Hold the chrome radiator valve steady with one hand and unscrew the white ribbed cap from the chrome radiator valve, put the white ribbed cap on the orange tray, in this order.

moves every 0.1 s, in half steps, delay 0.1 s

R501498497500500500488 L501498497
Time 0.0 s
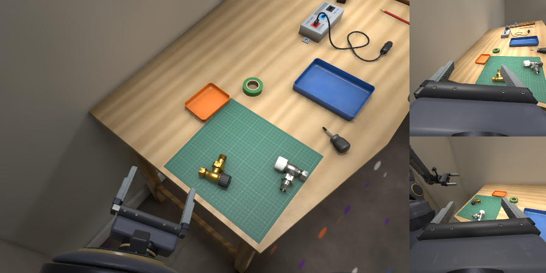C560 R595630330402513516517511598110e654562271 L474642307520518596591533475110e483556245

R494504497499502498500
R484512495499502494500
R466526492497506486500
R447540491496510477500
R434554488496512472500
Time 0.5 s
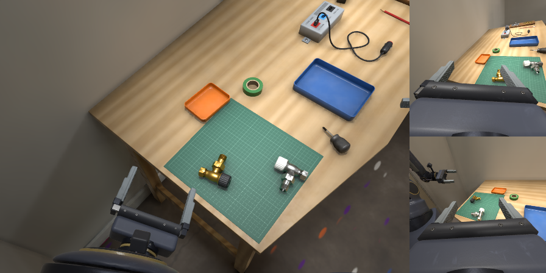C560 R591632330403518518520511597098e653561271 L474642307520518596591533475110e483556245

R431562488495512471500
R433570487493512470500
R433572487493514472500
R436574487493514472500
R439576488494512473500
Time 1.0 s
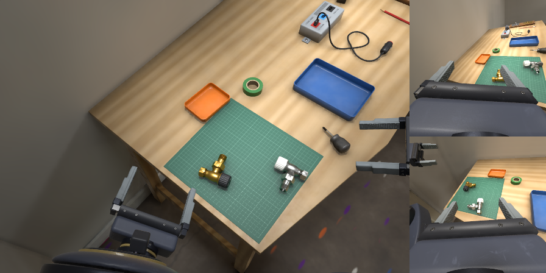C560 R572651327414544527534509594098e646559273 L474642307520518596591533475110e483556245

R441578489494512473500
R443580488495512475500e423516547
R447578486495512475500
R449576487496512477500
R463562491497510481500
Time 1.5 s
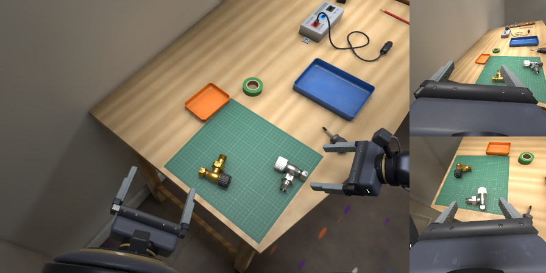C560 R557671324429563532545504589098e629563284 L474642307520518596591533475110e483556245

R474546494499506487500
R487522498501504493500
hold
hold
R502498499
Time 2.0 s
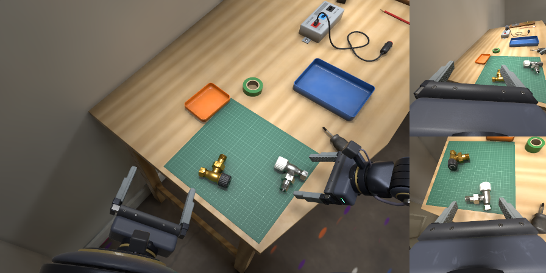C560 R552679323437569535549501587098e612566287 L474642307520518596591533475110e483556245

hold
hold
R503498496
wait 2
R499500498
R494508501
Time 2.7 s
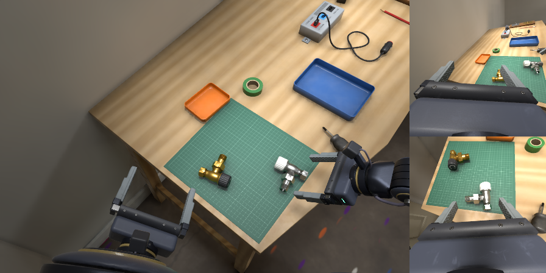C560 R552679323436569535549501587098e612566287 L473642307520518596591533475110e483556245

R489520504
R482534510
R477544513
R476540511
R482532508
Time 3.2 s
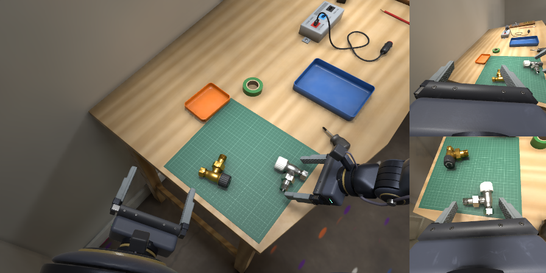C560 R548686325436569535548501587098e605571291 L473642307520518596591533475110e483556245

R488522507
R493512504
R496506502
hold
hold
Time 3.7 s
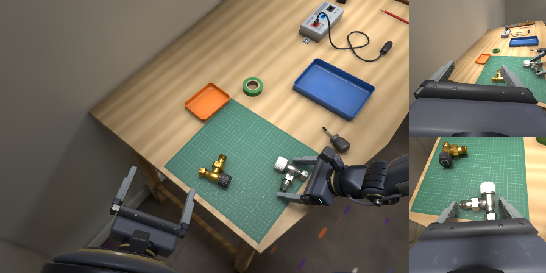C560 R545692327436569535549501587098e600576294 L474642307520518596591533475110e483556245

R503498496500500500460
R503498496498500501460
R502498499500500500460
R502498499500500500500
R501498497500500500460
R501498497500500500460
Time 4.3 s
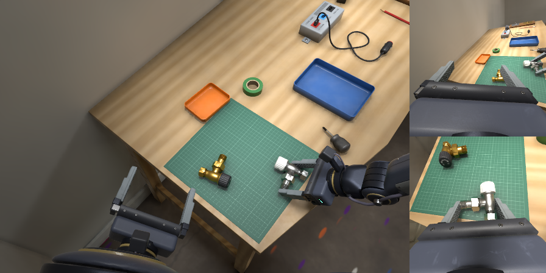C560 R545692327436569534549501587078e600576294 L474642307520518596591533475110e483556245

R502498499500500500490
R502498499500500500490
R502498499500500500490
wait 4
R502490499 L513500502502508512460
R502480499501500502500 L524502507505520529460
R504462495 L543506513509538554460
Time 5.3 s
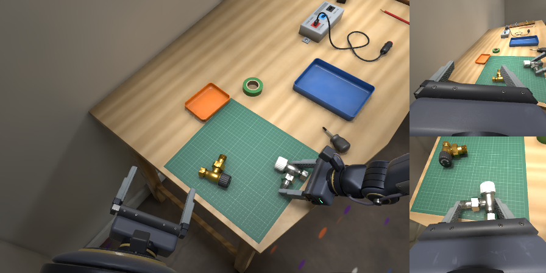C560 R545691327437569534549501587077e600575294 L474642307521518596590536473110e483556245

R509450491502496504500 L557510517516550571460
R520440482505490509500 L566510521524560580465
R532438475505484513500 L572512522528566583500
R543440470508480518500 L571512520535566579500
R547438465509478520500 L570512519542570575500
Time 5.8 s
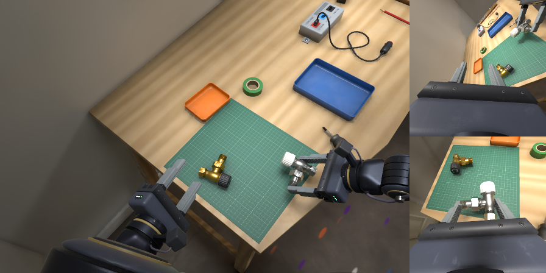C560 R548679324431565532543502590077e613568290 L488645312549526583535582454051e483557247

R548442462510478522500 L567512518548572570500
R546446463509480520500 L567510518554574564500
R535460472507484517500 L570510519559574557500
R522474481504490511500 L566510516562574550500
R510486490503494505500 L564510517565574544500e465528531
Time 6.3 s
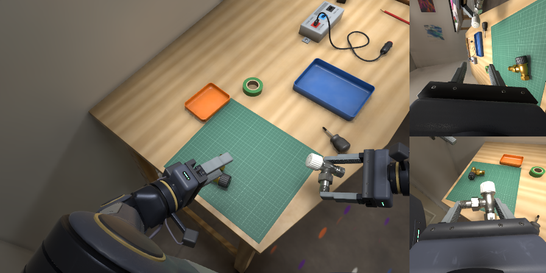C560 R560666316417550523527500596077e633564285 L506648318576534555461592498051e478560252

L562510516568576536500e463534536
L563510515573578528500
L563508515575578520500
L564508517577578512500
L562508516578576505500
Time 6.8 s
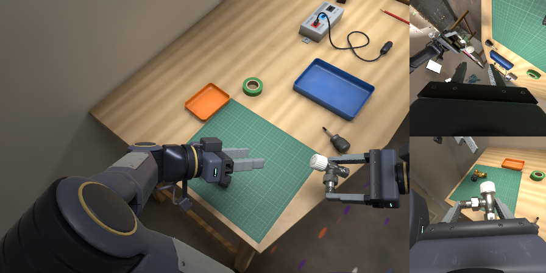C560 R561664315415548521524500597077e635564284 L520651322590536522459559570051e469569263

L563508515580576497500
L561510512580572492500
L566514504582564487500
L569518496580554483500
L557516491563536486500
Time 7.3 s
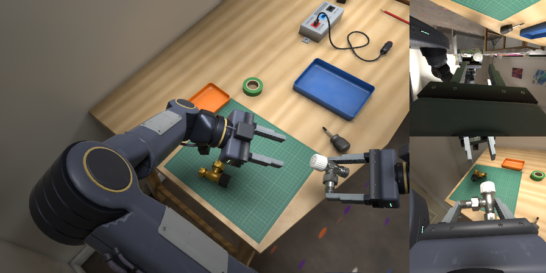C560 R561664315415548521524500597077e635564284 L536654327593534485519493598051e463584280

L543512490544520489500
L523506492524508494500
hold
R502498499
hold
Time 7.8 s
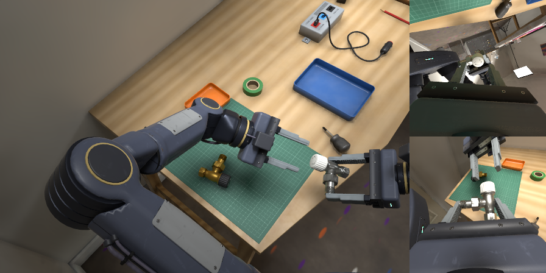C560 R561664315415548521524500597077e635564284 L547657325591534477538452579051e461591284

hold
hold
L503498496
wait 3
L507500496506502499500
L511502496513504499500
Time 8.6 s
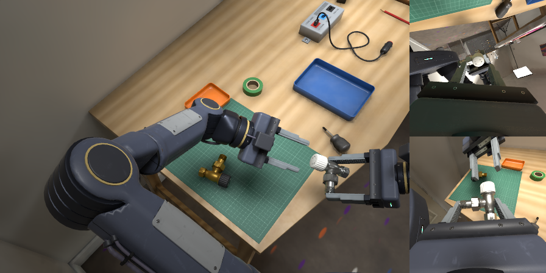C560 R561664315415548521524500597077e635564284 L547657325591534477538452579051e462590284

L518504495521508497500
L522506495527510494500e489522504
L527508492527510494500e480536504
L527510492524508494500e477542504
L529508491520506496500e480544504
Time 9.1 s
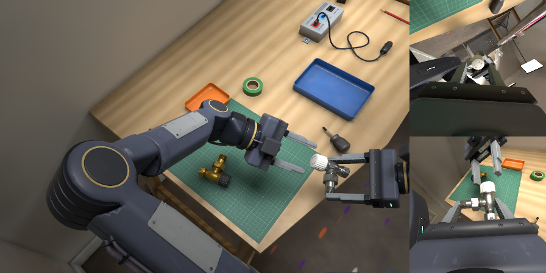C560 R561664315415548521524500597077e635564284 L551659324591535477541438567051e459595285

L527510492518506495500e482544505
L523506492514504497500e489534506
L517506493510504497500e491528505
Le495516503
L504500498
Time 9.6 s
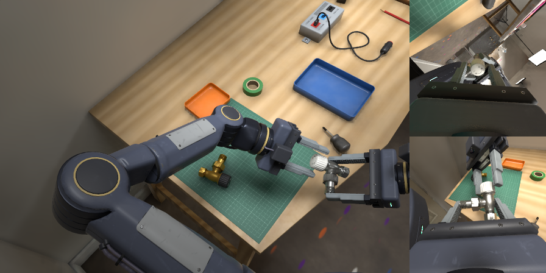C560 R561664315415548521524500597077e635564284 L557661323591535478541428556051e455604286

hold
L503498496501500502460
L501498497501500502460
L501498497500500500460
hold
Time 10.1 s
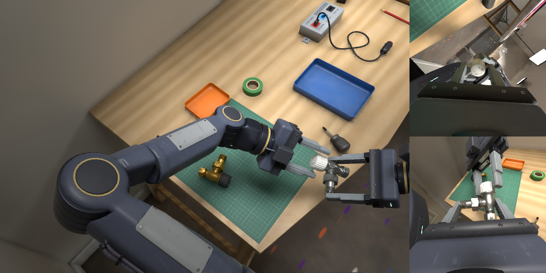C560 R561664315415548521524500597077e635564285 L558661323591535478542427555051e455604286

L502498499500500500460
L502498499500500500490
L501498497500500500490
L501500497500500500490
hold
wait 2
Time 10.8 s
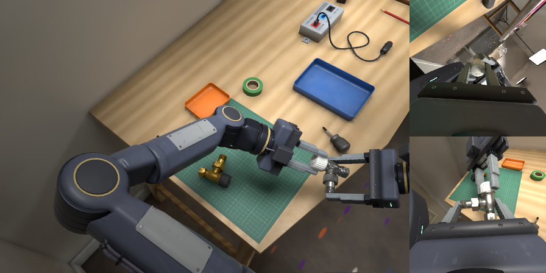C560 R561664315415549521524500597077e635564285 L558661323591535478541428555033e455605286

hold
L502498499460484511500
L502498499420468521500
L502498499400460526500
L501498497398460526500
L501498497396460527500
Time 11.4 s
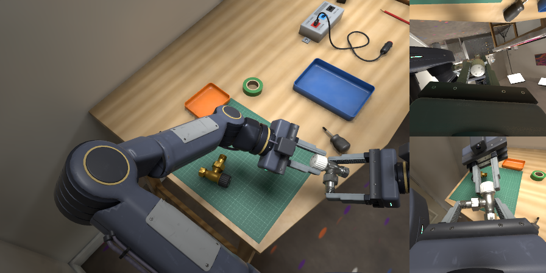C560 R561664315415548521524500597077e635564285 L558661323591535478535464586033e459598288

L502498499398460526500
L502500499396460527500
R502498499500502500500 L502500499396460527500
L501500497398460526500
L501498497399460528500
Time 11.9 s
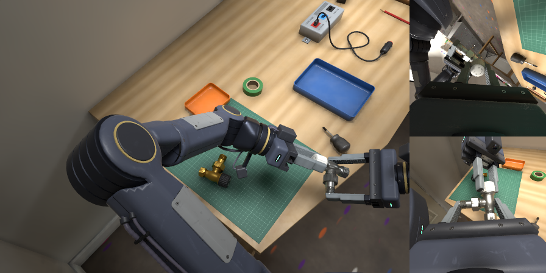C560 R561664315415548521524500597077e635564285 L558661323591535477497562579033e468588291

L501498497396458527500
L501498497396460527500
L501500497398460526500
L501500497396460527500
L501500497396460527500
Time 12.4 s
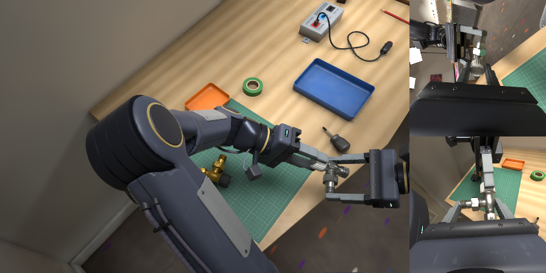C560 R561664315415548521524500597077e635564285 L557661323591534478465594503033e477581293

L501498497396460527500
L501498497398462526500
L501498497396460527500
L501498497398460526500
L501498497396460527500
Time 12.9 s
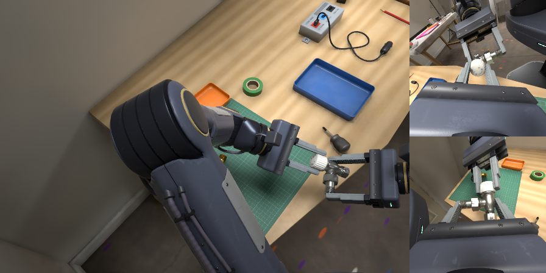C560 R561664315415548521525500597077e635564285 L557661323591535478465538414033e485577295

L501498497396460527500
L501498497398462526500
L501498497395460526500
L499498498397460525500
L499498498395460526500
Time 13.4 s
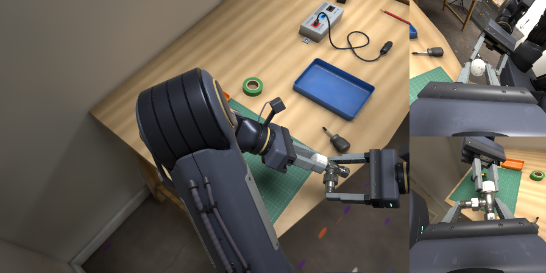C560 R561664315415548522525500597077e635564285 L557661323591535478495456410033e492574296

L499498498398460526500
L497498499398462526500
L497498499398460526500
L497498499398460526500
L497496499398460526500
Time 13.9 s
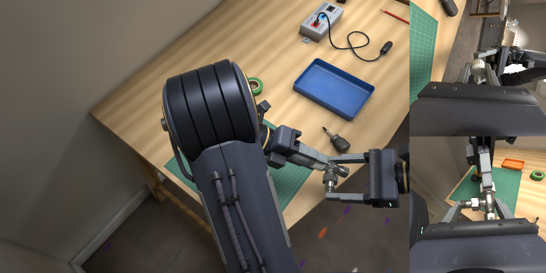C560 R561664315415548521524500597077e635564285 L557661323591535478535407494033e499572298

L497496499395460526500
L496498500403462524500
L496498500440476515500
L497498499476490506500
hold
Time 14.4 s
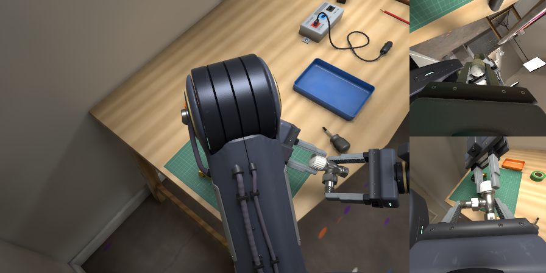C560 R560664315415548521524500597077e635564285 L557661323591535477541436565033e505571299

hold
L497498499500500500511
hold
hold
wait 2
L499498498502500499500
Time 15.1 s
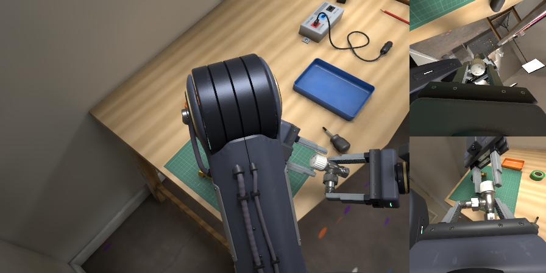C560 R561664315415549521525500597077e635564285 L557661323591535477541438567044e505571299

L499498498508502498500
L501498497540516489500
L503500496576530481500
L504500498598538475500
L502500499602538474500
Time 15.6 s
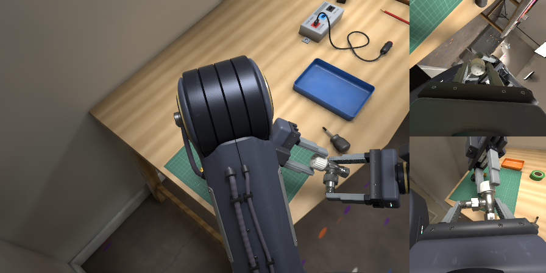C560 R561664315415549522525500597077e635564285 L557660323591535477542420544044e503571298

L501500497604540473500
L503500496603540475500
L504498498603540475500
L504498498605540474500
L501500497600538474500
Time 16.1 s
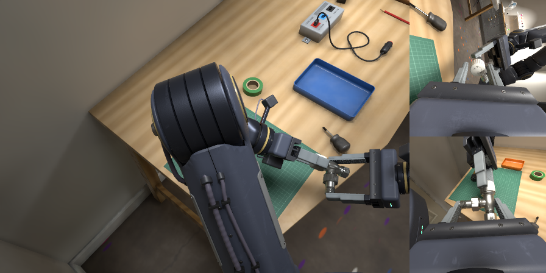C560 R561664315415548522525500597077e635564285 L557661323591535478517420443044e496572297

L501500497602540474500
L501498497600540474500
L502498499600540474500
L501498497604540473500
L501500497602538474500
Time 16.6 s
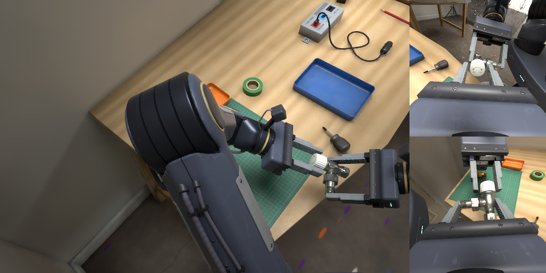C560 R561664315415549522525500597077e635564285 L557661323591535477477496403044e489574295

L501500497602540474500
L502498499600540474500
L502498499603540475500
L501498497603538475500
L501498497602538474500
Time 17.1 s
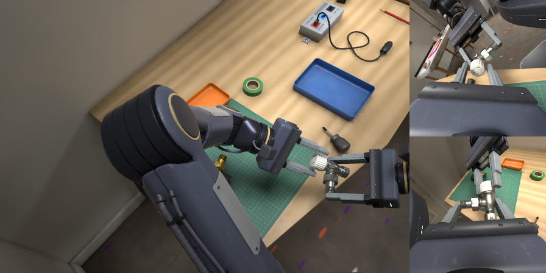C560 R561664315415549522525500597077e635564285 L557661323591535478458576451044e482578294

L499500498602540474500
L499500498600540474500
L501498497603540475500e476518493
L501498497603538475500
L501498497600538474500
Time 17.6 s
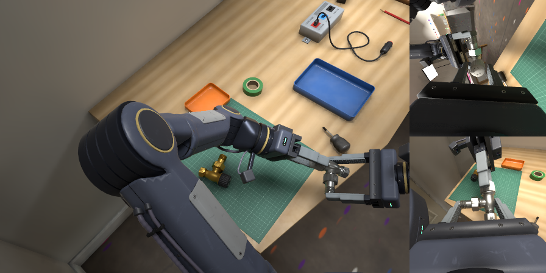C560 R561664315415549522525500597077e635564285 L557661323591535478477587544044e474583292

L501500497602540474500
L502500499603540475500
L502498499600540474500
L501498497600538474500
L501498497602540474500
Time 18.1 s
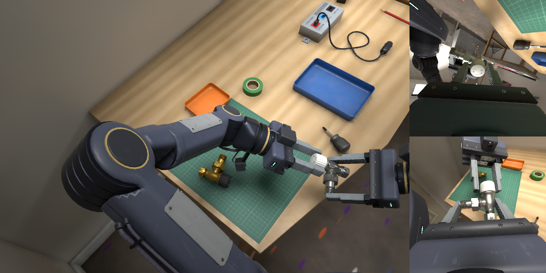C560 R561664315415549522525500597077e635564284 L557661323591535477517518597044e466590289

L501498497602538474500
L502498499602540474500
L501500497597536476500
L502500499560522485500
L501498497524508494500
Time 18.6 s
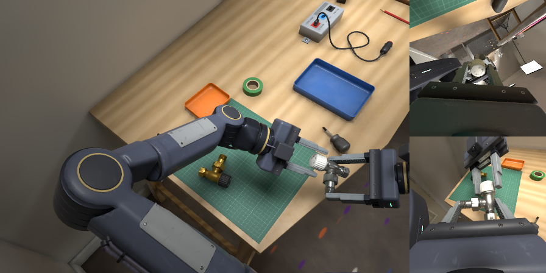C560 R561664315415549522525500597077e635564284 L557661323591535478541436565044e457602287

L502498499504502500500
L501498497500500500460
L501498497500500500460
L501498497498500501460
hold
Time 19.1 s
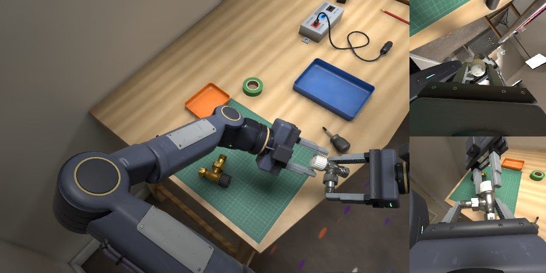C560 R561664315415549522525500597077e635564284 L557661323591535478541432561039e456603286

L502500499500500500466
hold
hold
hold
L501498497460484511500
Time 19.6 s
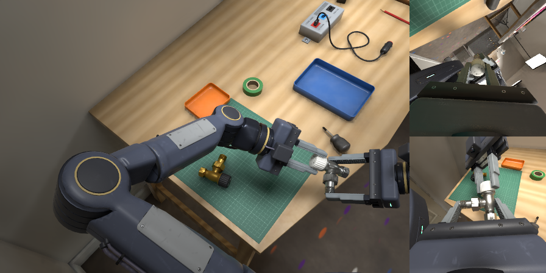C560 R561664315415549522525500597077e635564284 L557661323591535478541433561034e456603286

L501498497419468522500
L504498498398460526500
R504496498501500502500 L504500498400462526500
L501500497398460526500
L501500497396460527500
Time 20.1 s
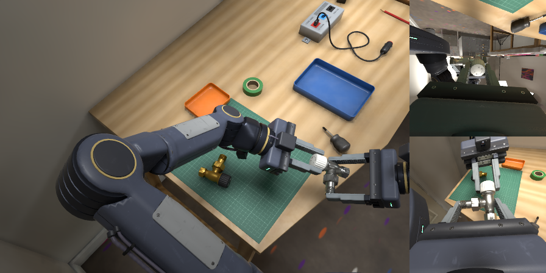C560 R561664315415549521524500597077e635564284 L557661323591535477525499597034e462595288

L501500497396460527500
L501500497398460526500
L501500497398460526500
L501500497398460526500
L501500497398462526500
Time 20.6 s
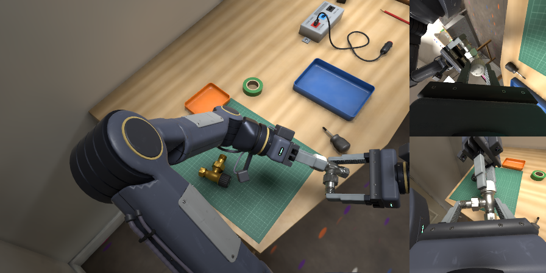C560 R561664315415549521524500597077e635564284 L557661323591535478485579560034e471585291

R502498499 L501500497396460527500
L501498497396460527500
L501498497398462526500
L503498496395460526500
L501498497398460526500
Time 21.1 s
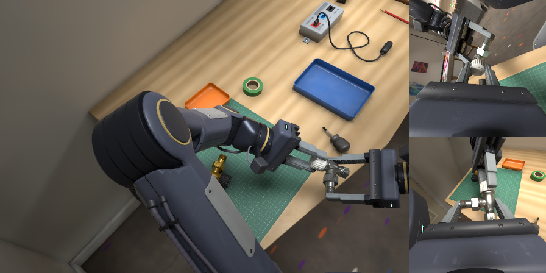C560 R561664315415548521524500597077e635564285 L557661323591535478459585467034e479579293

L501498497396460527500
L501498497395460526500
L501498497399460524500
L501498497397460525500
L501498497395460526500
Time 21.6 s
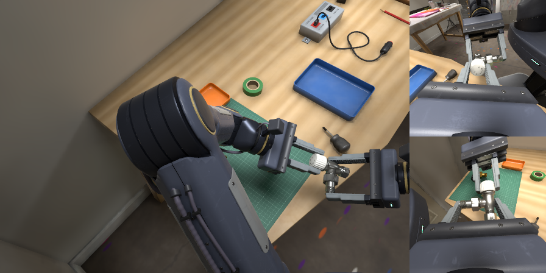C560 R561664315415548521524500597077e635564285 L557661323591535478472513405034e487576295

L501498497398460526500
L501498497398460526500
L499498498398460526500
L499498498395460526500
L497498499397460525500
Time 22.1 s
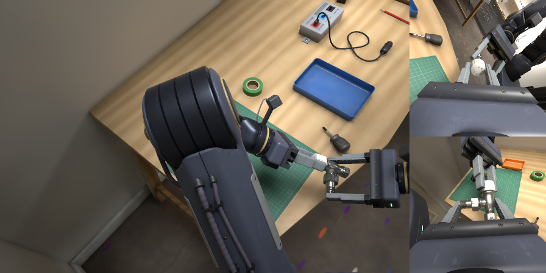C560 R561664315415548521524500597077e635564285 L557661323591535478511428431034e494573296

R501498497 L497498499398460526500
L497496499398460526500
L497496499398460526500
L497498499396460527500
L497498499398460526500
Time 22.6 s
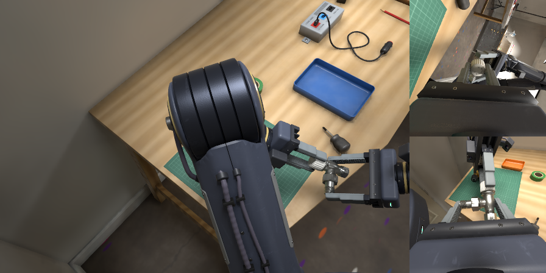C560 R561664315415548521524500597077e635564285 L557661323591535478538408511034e500571298

L496498500404462525500
L497498499438476516500
hold
L497498499
L497498499500500500500
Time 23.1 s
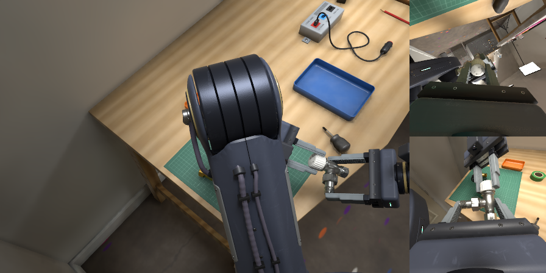C560 R560664315415548521524500597077e635564285 L557660323591535477540443572034e505571299

hold
hold
L497498499502500499511
hold
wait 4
L501500497508504498500
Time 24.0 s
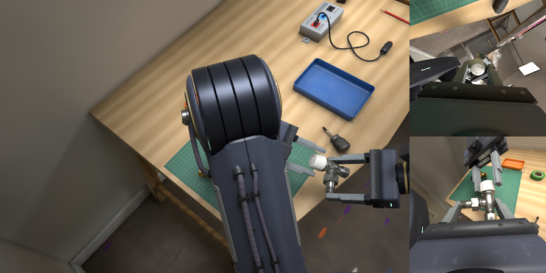C560 R561664315415548521525500597077e635564285 L556660323591535478539443572045e505571299

L501500497541516491500
L502500499578530480500
L504498498598538475500
L502500499603540475500
L503500496603540475500
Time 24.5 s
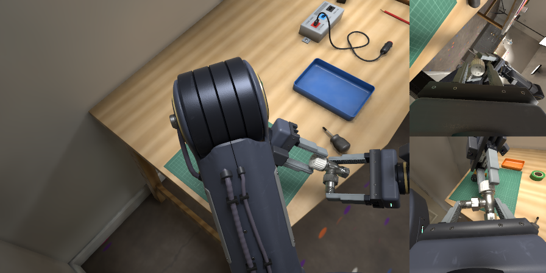C560 R561664315415548521525500597077e635564284 L556660323591535478540411522045e501571298

L501500497602538474500
L503498496602540474500
L501498497602540474500
L504498498602540474500
L502500499602538474500
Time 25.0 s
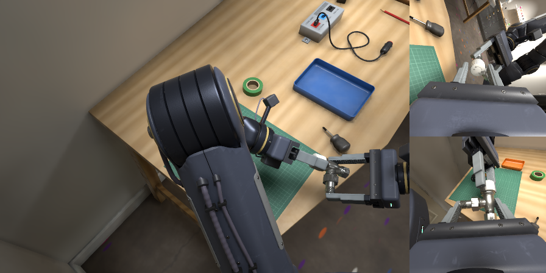C560 R561664315415548521525500597077e635564284 L557661323591535477511427433045e495573296

L502500499605540474500
L501500497605540474500
L501498497602540474500
L501498497602540474500
L501498497602540474500
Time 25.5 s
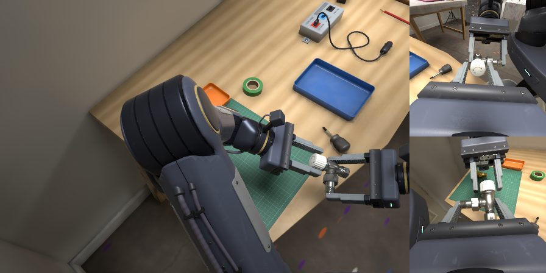C560 R561664315415548521525500597077e635564285 L557661323591535478472511404045e488575295

L501498497602540474500
L501500497605540474500
L501498497601538476500
L501498497603540475500
L499498498600540474500
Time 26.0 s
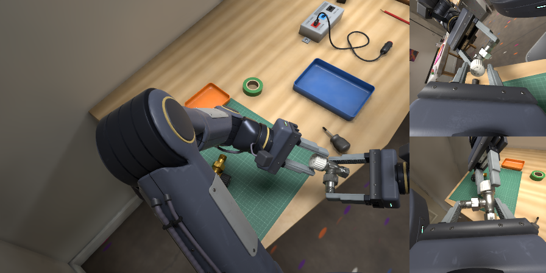C560 R561664315415548521525500597077e635564285 L557661323591535478458580456045e480578293

L500500500604540473500
L502500499604540473500
L501498497605540474500
L501498497601538476500
L501498497603540475500
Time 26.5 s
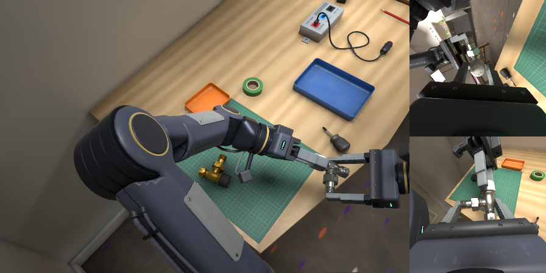C560 R561664315415548521525500597077e635564285 L557661323591535478483580558045e472584291

L502500499602540474500
L502498499602540474500
L501498497600538474500
L501498497603540475500e470536491
L501500497602540474500
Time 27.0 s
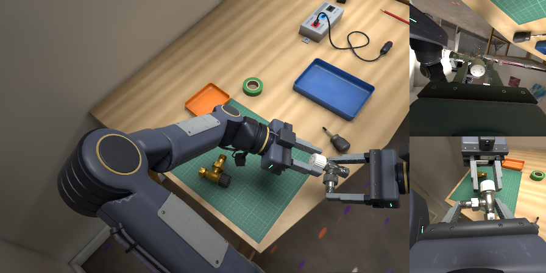C560 R561664315415548521525500597077e635564285 L557661323591535478522504597045e463592288

L502500499604540473500
L501498497596536475500
L501498497562524484500
L501498497525510495500
L502498499
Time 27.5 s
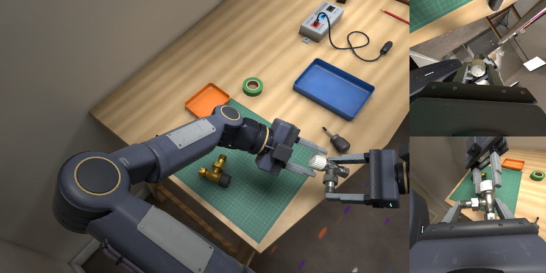C560 R561664315415548521525500597077e635564284 L557661323591535477541435564045e456603286

L502498499500498500460
L502500499500498500460
L501500497500500500460
hold
L501498497500500500466
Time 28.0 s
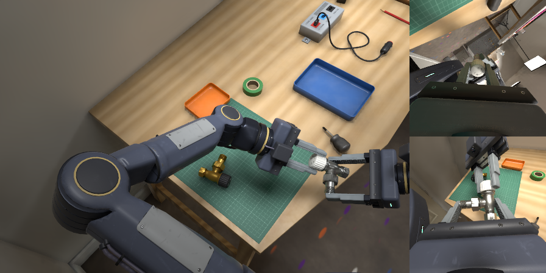C560 R561664315415548521525500597077e635564284 L557661323591535478541434563034e456603286

hold
hold
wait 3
L501498497459484509500
L501498497418470520500
L502498499398462526500e538444515
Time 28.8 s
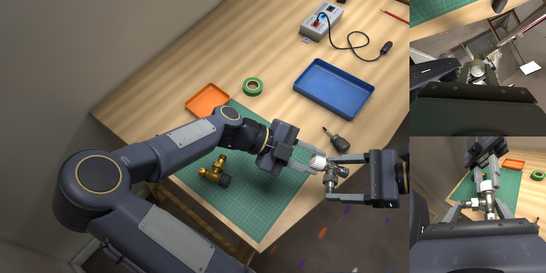C560 R561664315415548521524500597077e635564284 L557661323591535478538448577033e456602286

L502498499398460526500
L501498497398460526500
L501498497398460526500
L501498497398460526500
L502498499397460525500
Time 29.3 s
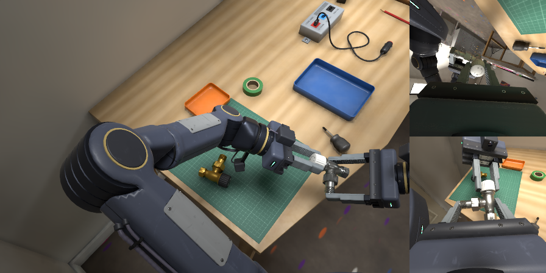C560 R561664315415548521524500597077e635564285 L557661323591535478508539592033e466590289

L502498499400460526500
L502498499400460526500
L501498497398460526500
L501498497398460526500
L500498500398460526500
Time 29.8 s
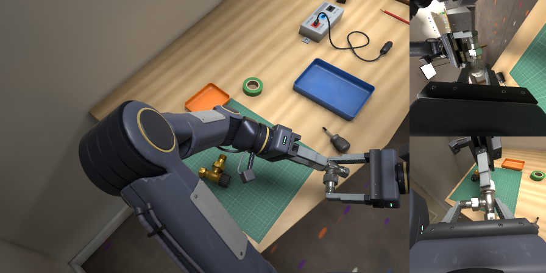C560 R561664315415548521524500597077e635564285 L557661323591535478470592523033e474582292

L502498499398460526500
L502500499398460526500
L501500497398460526500
L499498498398460526500
L499498498396460527500
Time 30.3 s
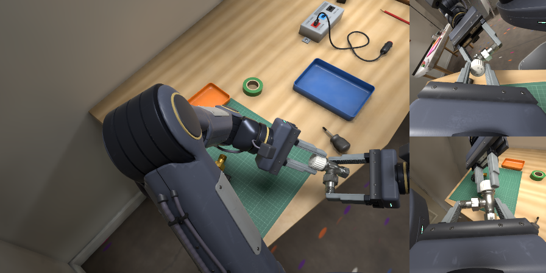C560 R561664315415548521525500597077e635564285 L557661323591535477459562433033e482577294

L502498499398460526500
L502500499398460526500
L501500497398460526500
L499500498398460526500
L499498498400460526500
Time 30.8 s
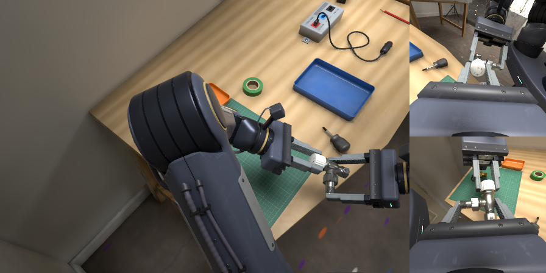C560 R561664315415548521525500597077e635564285 L557661323591535477483483403033e490574296

L499498498398460526500
L499498498396460527500
L499498498396460527500
L497498499396460527500
L497498499398460526500
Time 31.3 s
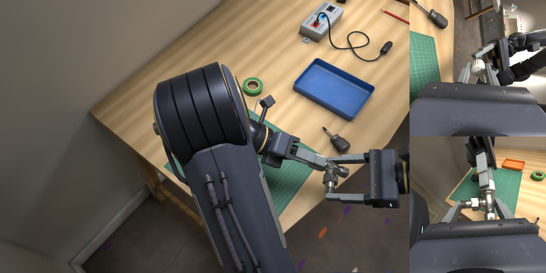C560 R561664315415548521524500597077e635564285 L557661323591535478526410464033e496572297

L497498499398460526500
L497498499396460527500
L497496499400462526500
L495496498403464524500
L496498497440476515500
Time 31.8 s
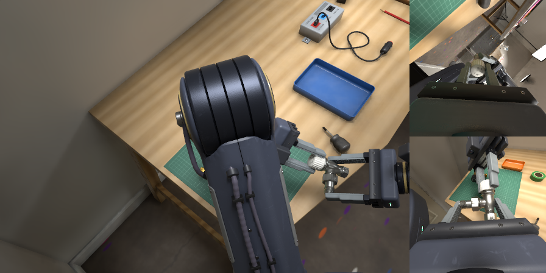C560 R560664315415548521524500597077e635564285 L556660323591535478541428556033e503571298

L497498499474490507500
hold
hold
L497498499502500499512
hold
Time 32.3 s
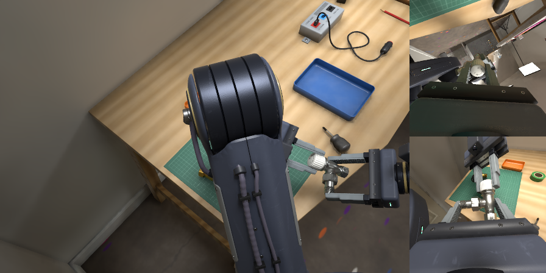C560 R560664315415548521524500597077e635564285 L556660323591535478540443572033e505571299

hold
hold
L501498497508504498500
L501498497540516489500
L501500497576530481500
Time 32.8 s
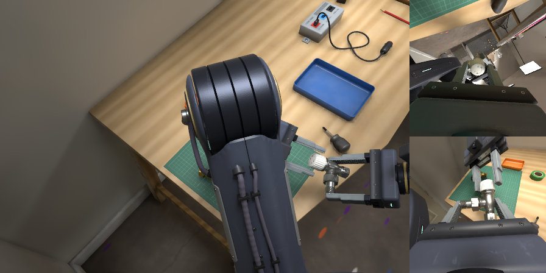C560 R561664315415548521525500597077e635564285 L556660323591535478540441571045e505571299

L503500496598538475500
L504500498603540475500
L503500496603540475500
L501498497602538474500
L501498497602540474500
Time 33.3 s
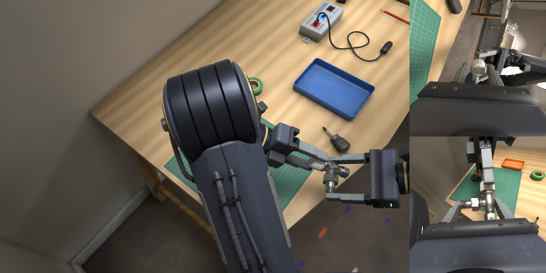C560 R561664315415548521525500597077e635564285 L556661323591536478533407485045e499572297

L502500499602540474500
L504500498602540474500
L503500496602538474500
L503498496602538474500
L501498497603540475500
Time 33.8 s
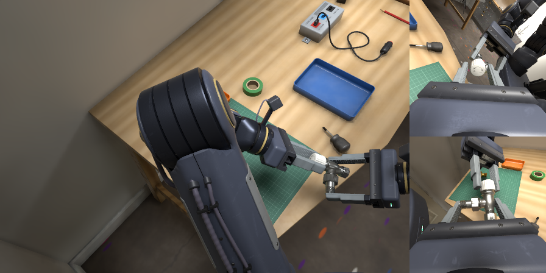C560 R561664315415548521525500597077e635564285 L557661323591535478496455411045e492573296

L502498499603540475500
L500498500603540475500
L499500498600538474500
L501500497602540474500
L501500497602540474500
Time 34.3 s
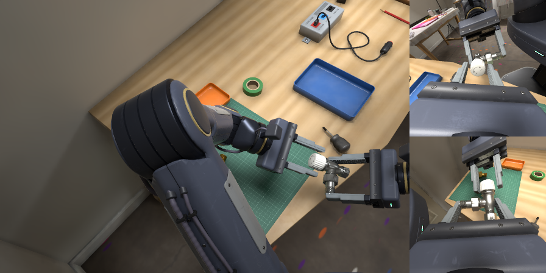C560 R561664315415548521525500597077e635564285 L557661323591535478463544418045e485576294

L502498499600540474500
L501498497603540475500
L501498497603540475500
L501498497600538474500
L500498500600538474500
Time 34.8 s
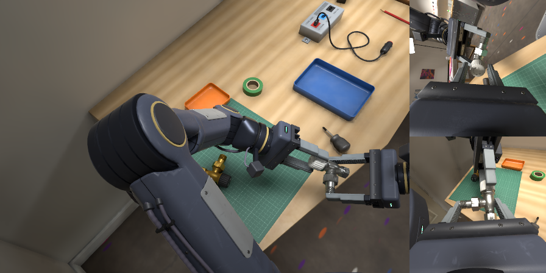C560 R561664315415548521525500597077e635564285 L557661323591535478463593499045e478580292

L501498497602540474500
L501500497602540474500e474522494
L501500497602540474500
L501498497603540475500
L502498499605540474500
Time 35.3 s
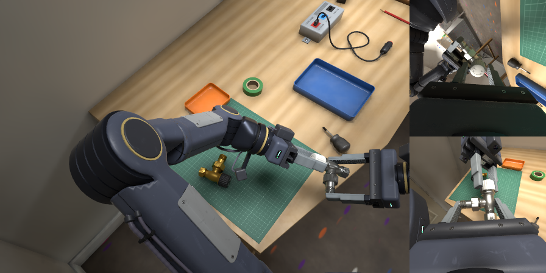C560 R561664315415548521525500597077e635564284 L557661323591535477493566575045e470586290

L501498497605540474500
L499500498600538474500
L501498497598538475500
L502498499600538474500
L502498499594536476500
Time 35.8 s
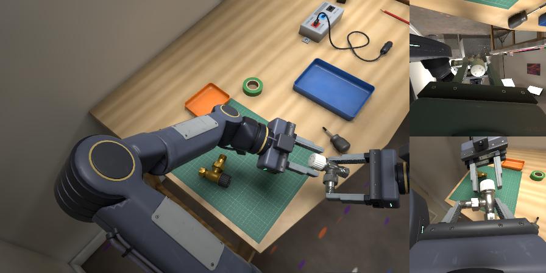C560 R561664315415548521525500597077e635564284 L557661323591535478533471590045e461595288

L501500497562524484500
L501498497526510493500
hold
L502500499500500500460
L502500499500500500460
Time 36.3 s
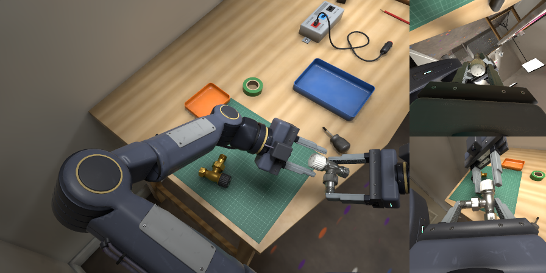C560 R561664315415548521525500597077e635564284 L556660323591535478540438567045e457601286

L501498497500500500460
L501498497
L501498497498500501460
L502500499500500500490
L502500499501500502490
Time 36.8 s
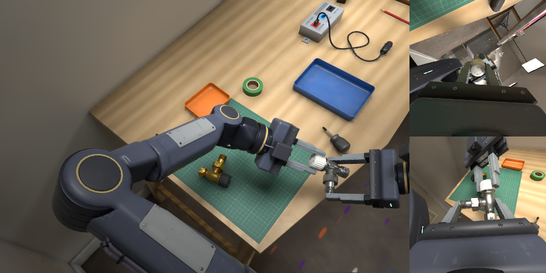C560 R561664315415548521525500597077e635564284 L556660323591535477540438567033e457601286

L501498497501500502490
L501498497
hold
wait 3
L502500499460484511500
L501500497420468521500
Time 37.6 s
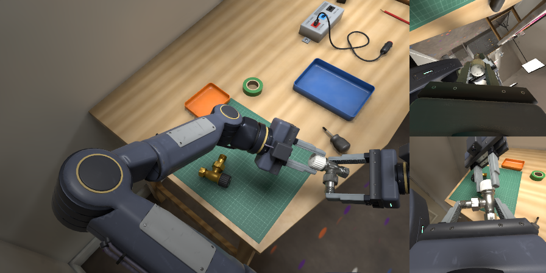C560 R561664315415548521525500597077e635564284 L556660323591535478541438567033e457601286

L502498499398460526500
L503498496398460526500
L502498499400462526500
L501498497400462526500
L502498499400462526500
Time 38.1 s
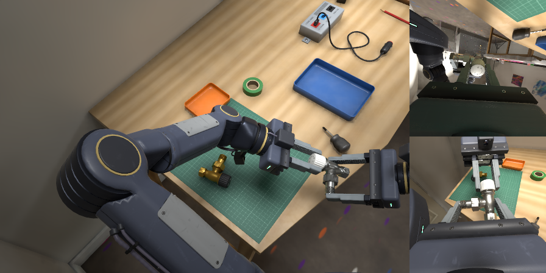C560 R561664315415548521524500597077e635564284 L556661323591535478518516597033e464591288

L501500497400462526500
L501500497398460526500
L501498497398460526500
L502498499398460526500
L502498499400462526500
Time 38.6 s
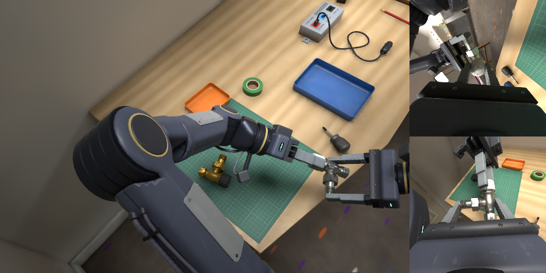C560 R561664315415548521524500597077e635564284 L556661323591535478478586546033e473583291

L502498499400462526500
L501500497398460526500
L501498497398460526500
L501498497398460526500
L501498497398460526500
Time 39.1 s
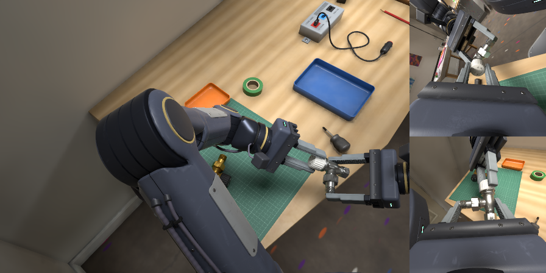C560 R561664315415548521524500597077e635564284 L556661323591535477458579454033e481578293

L501500497398460526500
L501500497398460526500
L502498499398460526500
L502498499398460526500
L501498497398460526500
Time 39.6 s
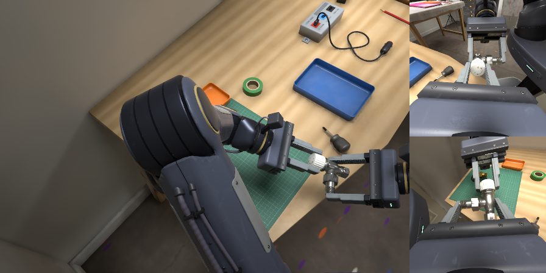C560 R561664315415548521524500597077e635564284 L556661323591535477476500403033e488575295

L501498497400460526500
L499498498398460526500
L499498498398460526500
L499498498398460526500
L499498498400462526500
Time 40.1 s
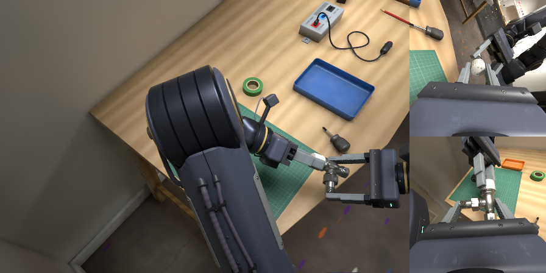C560 R561664315415548521524500597077e635564284 L556660323591535478516421441033e495572296

L497498499400460526500
L497498499398460526500
L497498499400462526500
L497498499398460526500
L496496500406464524500
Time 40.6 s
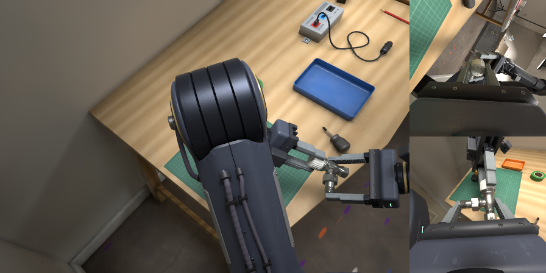C560 R561664315415548521524500597077e635564285 L556660323591535478540411522033e502571298

L499498498438476516500
hold
hold
L501498497
hold
L495496498504502500500
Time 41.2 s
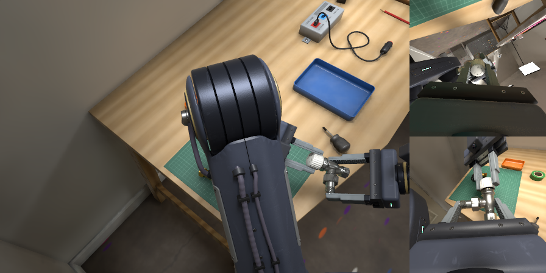C560 R561664315415548521525500597077e635564284 L555660323591535478540443572033e505571298

L485494502511504499500
L472490511518508499500
L462490519523510501500
R498498501 L457496530527510508500
R495502503498502496500 L454502541528510514500
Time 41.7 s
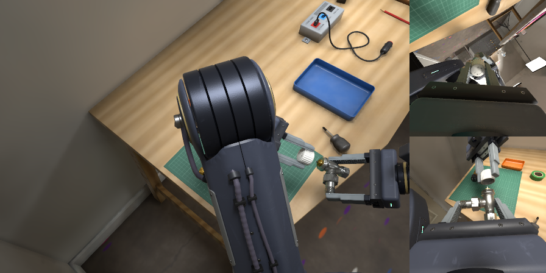C560 R561664315415548521525500597077e635564284 L549659326590539478544434561033e503570297

R482512512495508491500 L455508550527512520500
R469524522494516485500 L456512552524512523500
R456540531492520482500 L457514554525510525500
R452554533491522480500 L457514554525512525500
R453564535491524480500 L455514555525514525500
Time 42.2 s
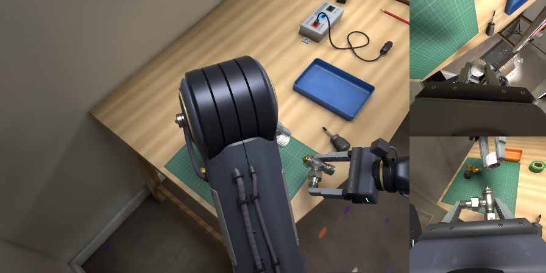C560 R553671321424559527535502594077e627565287 L537661340578559480562432540033e503570297

R460564531494522481500 L455516555523514526500
R470552521497516486500 L455518555523514526500
R482534512498510492500 L453518556522516527500
R495514507 L454518553522516527500
R499504503 L455518555520516528500
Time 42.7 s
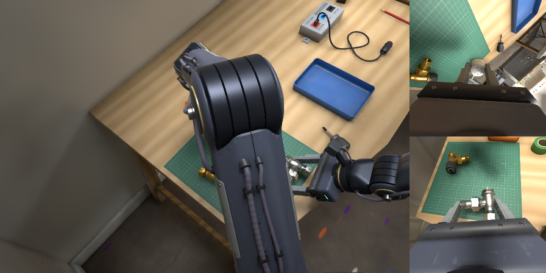C560 R545684327436569534548502588077e606570291 L525666354560578484580442518033e506573301

L455520555519518526500
L455520555519518526500
L452520554517518527500
L452520554515520528500
L453522556515520528500
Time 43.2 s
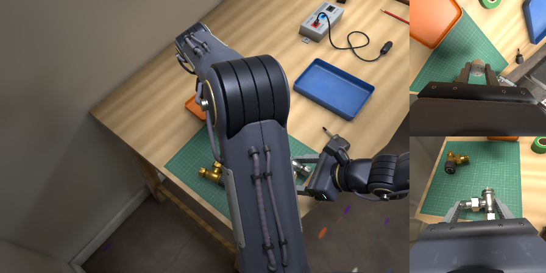C560 R545685327436569534548502587077e605571291 L512671369538592490592462496033e510579307

L455524555515520528500
L454524553513520527500
L452524554511522528500
L454524553511520528500
L456522549512518525500
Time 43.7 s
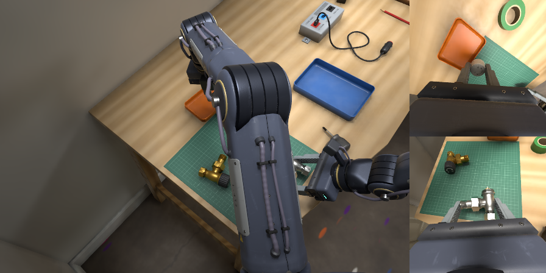C560 R545685327436569534548502587077e605571291 L500678383513599496596486475033e513589315

L467516536509514520500
L479510523505510513500
L491504512
L496500502502502504500
L501498497
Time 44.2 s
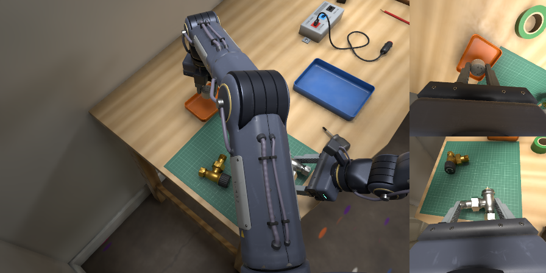C560 R545685327436569534548502587077e605571291 L493682391500600500594500466033e514597319

hold
R503500496
R503508496 L503508496
R503518496502502499500 L503518496
R502528499 L502534495
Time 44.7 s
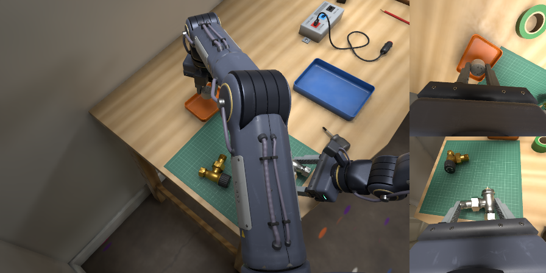C560 R545686327436569534548502587077e604571291 L493683390499600500594501465033e515597319

R501528497 L500540496499500498500
R502522499 L501540497
R502512499 L501528497
L503516496
R503500496 L503508496
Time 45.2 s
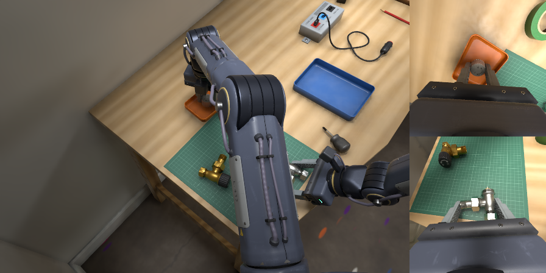C560 R545692327436569535549501587077e599576294 L493692390500600499594500466033e514602321

R503500496499500498500 L504504498
hold
hold
R501502497500500500520 L504504498500500500514
hold
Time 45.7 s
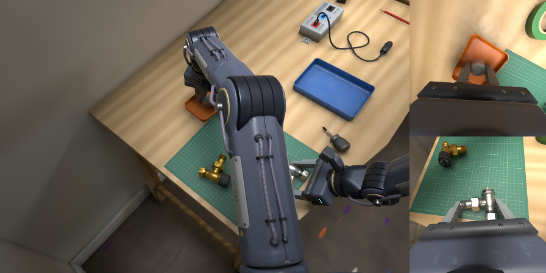C560 R545692327437569535549501587077e599576294 L493692390500600500594500465033e514602321

hold
hold
hold
hold
R503496496 L501494497
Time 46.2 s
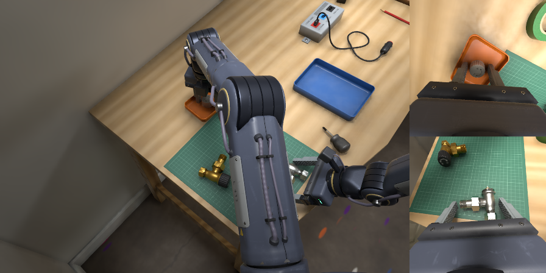C560 R545692327437569535549501587097e599576294 L493693390500600499594499465047e514603321

R506488494 L501486497
R512476493 L501474497
R521458488 L502452499
R527444483 L502436499
R531434481 L501426497
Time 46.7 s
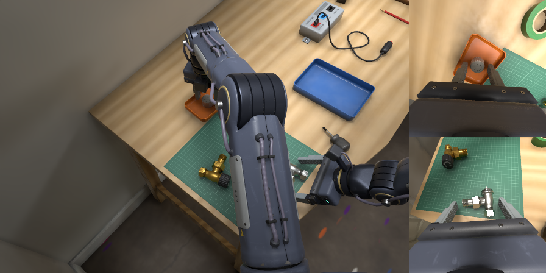C560 R548686325437569535549501587097e603572291 L493687390500600500594500465047e514600320

R531436481 L500430496
R525450486 L501444497
R517468489 L502464499
L502482499
R503494496
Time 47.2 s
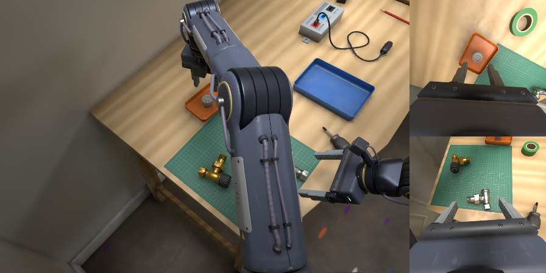C560 R554674322437569535549501587097e615562282 L493673390500600500594500465047e514594317

hold
hold
hold
hold
hold
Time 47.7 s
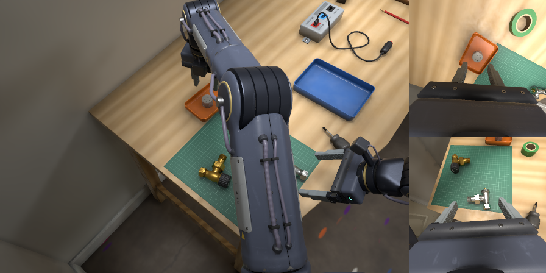C560 R554674322437569535549501587097e616561282 L493673390500600500594500465047e514594317

hold
hold
hold
hold
hold
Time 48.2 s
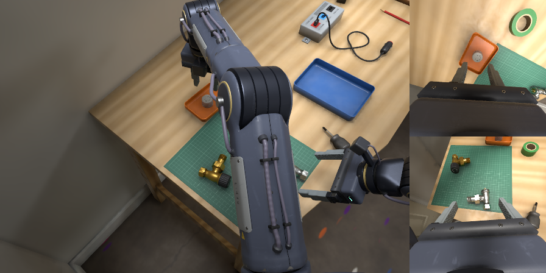C560 R554674322437569535549501587097e616561282 L493673390500600499594500465047e514594317

done
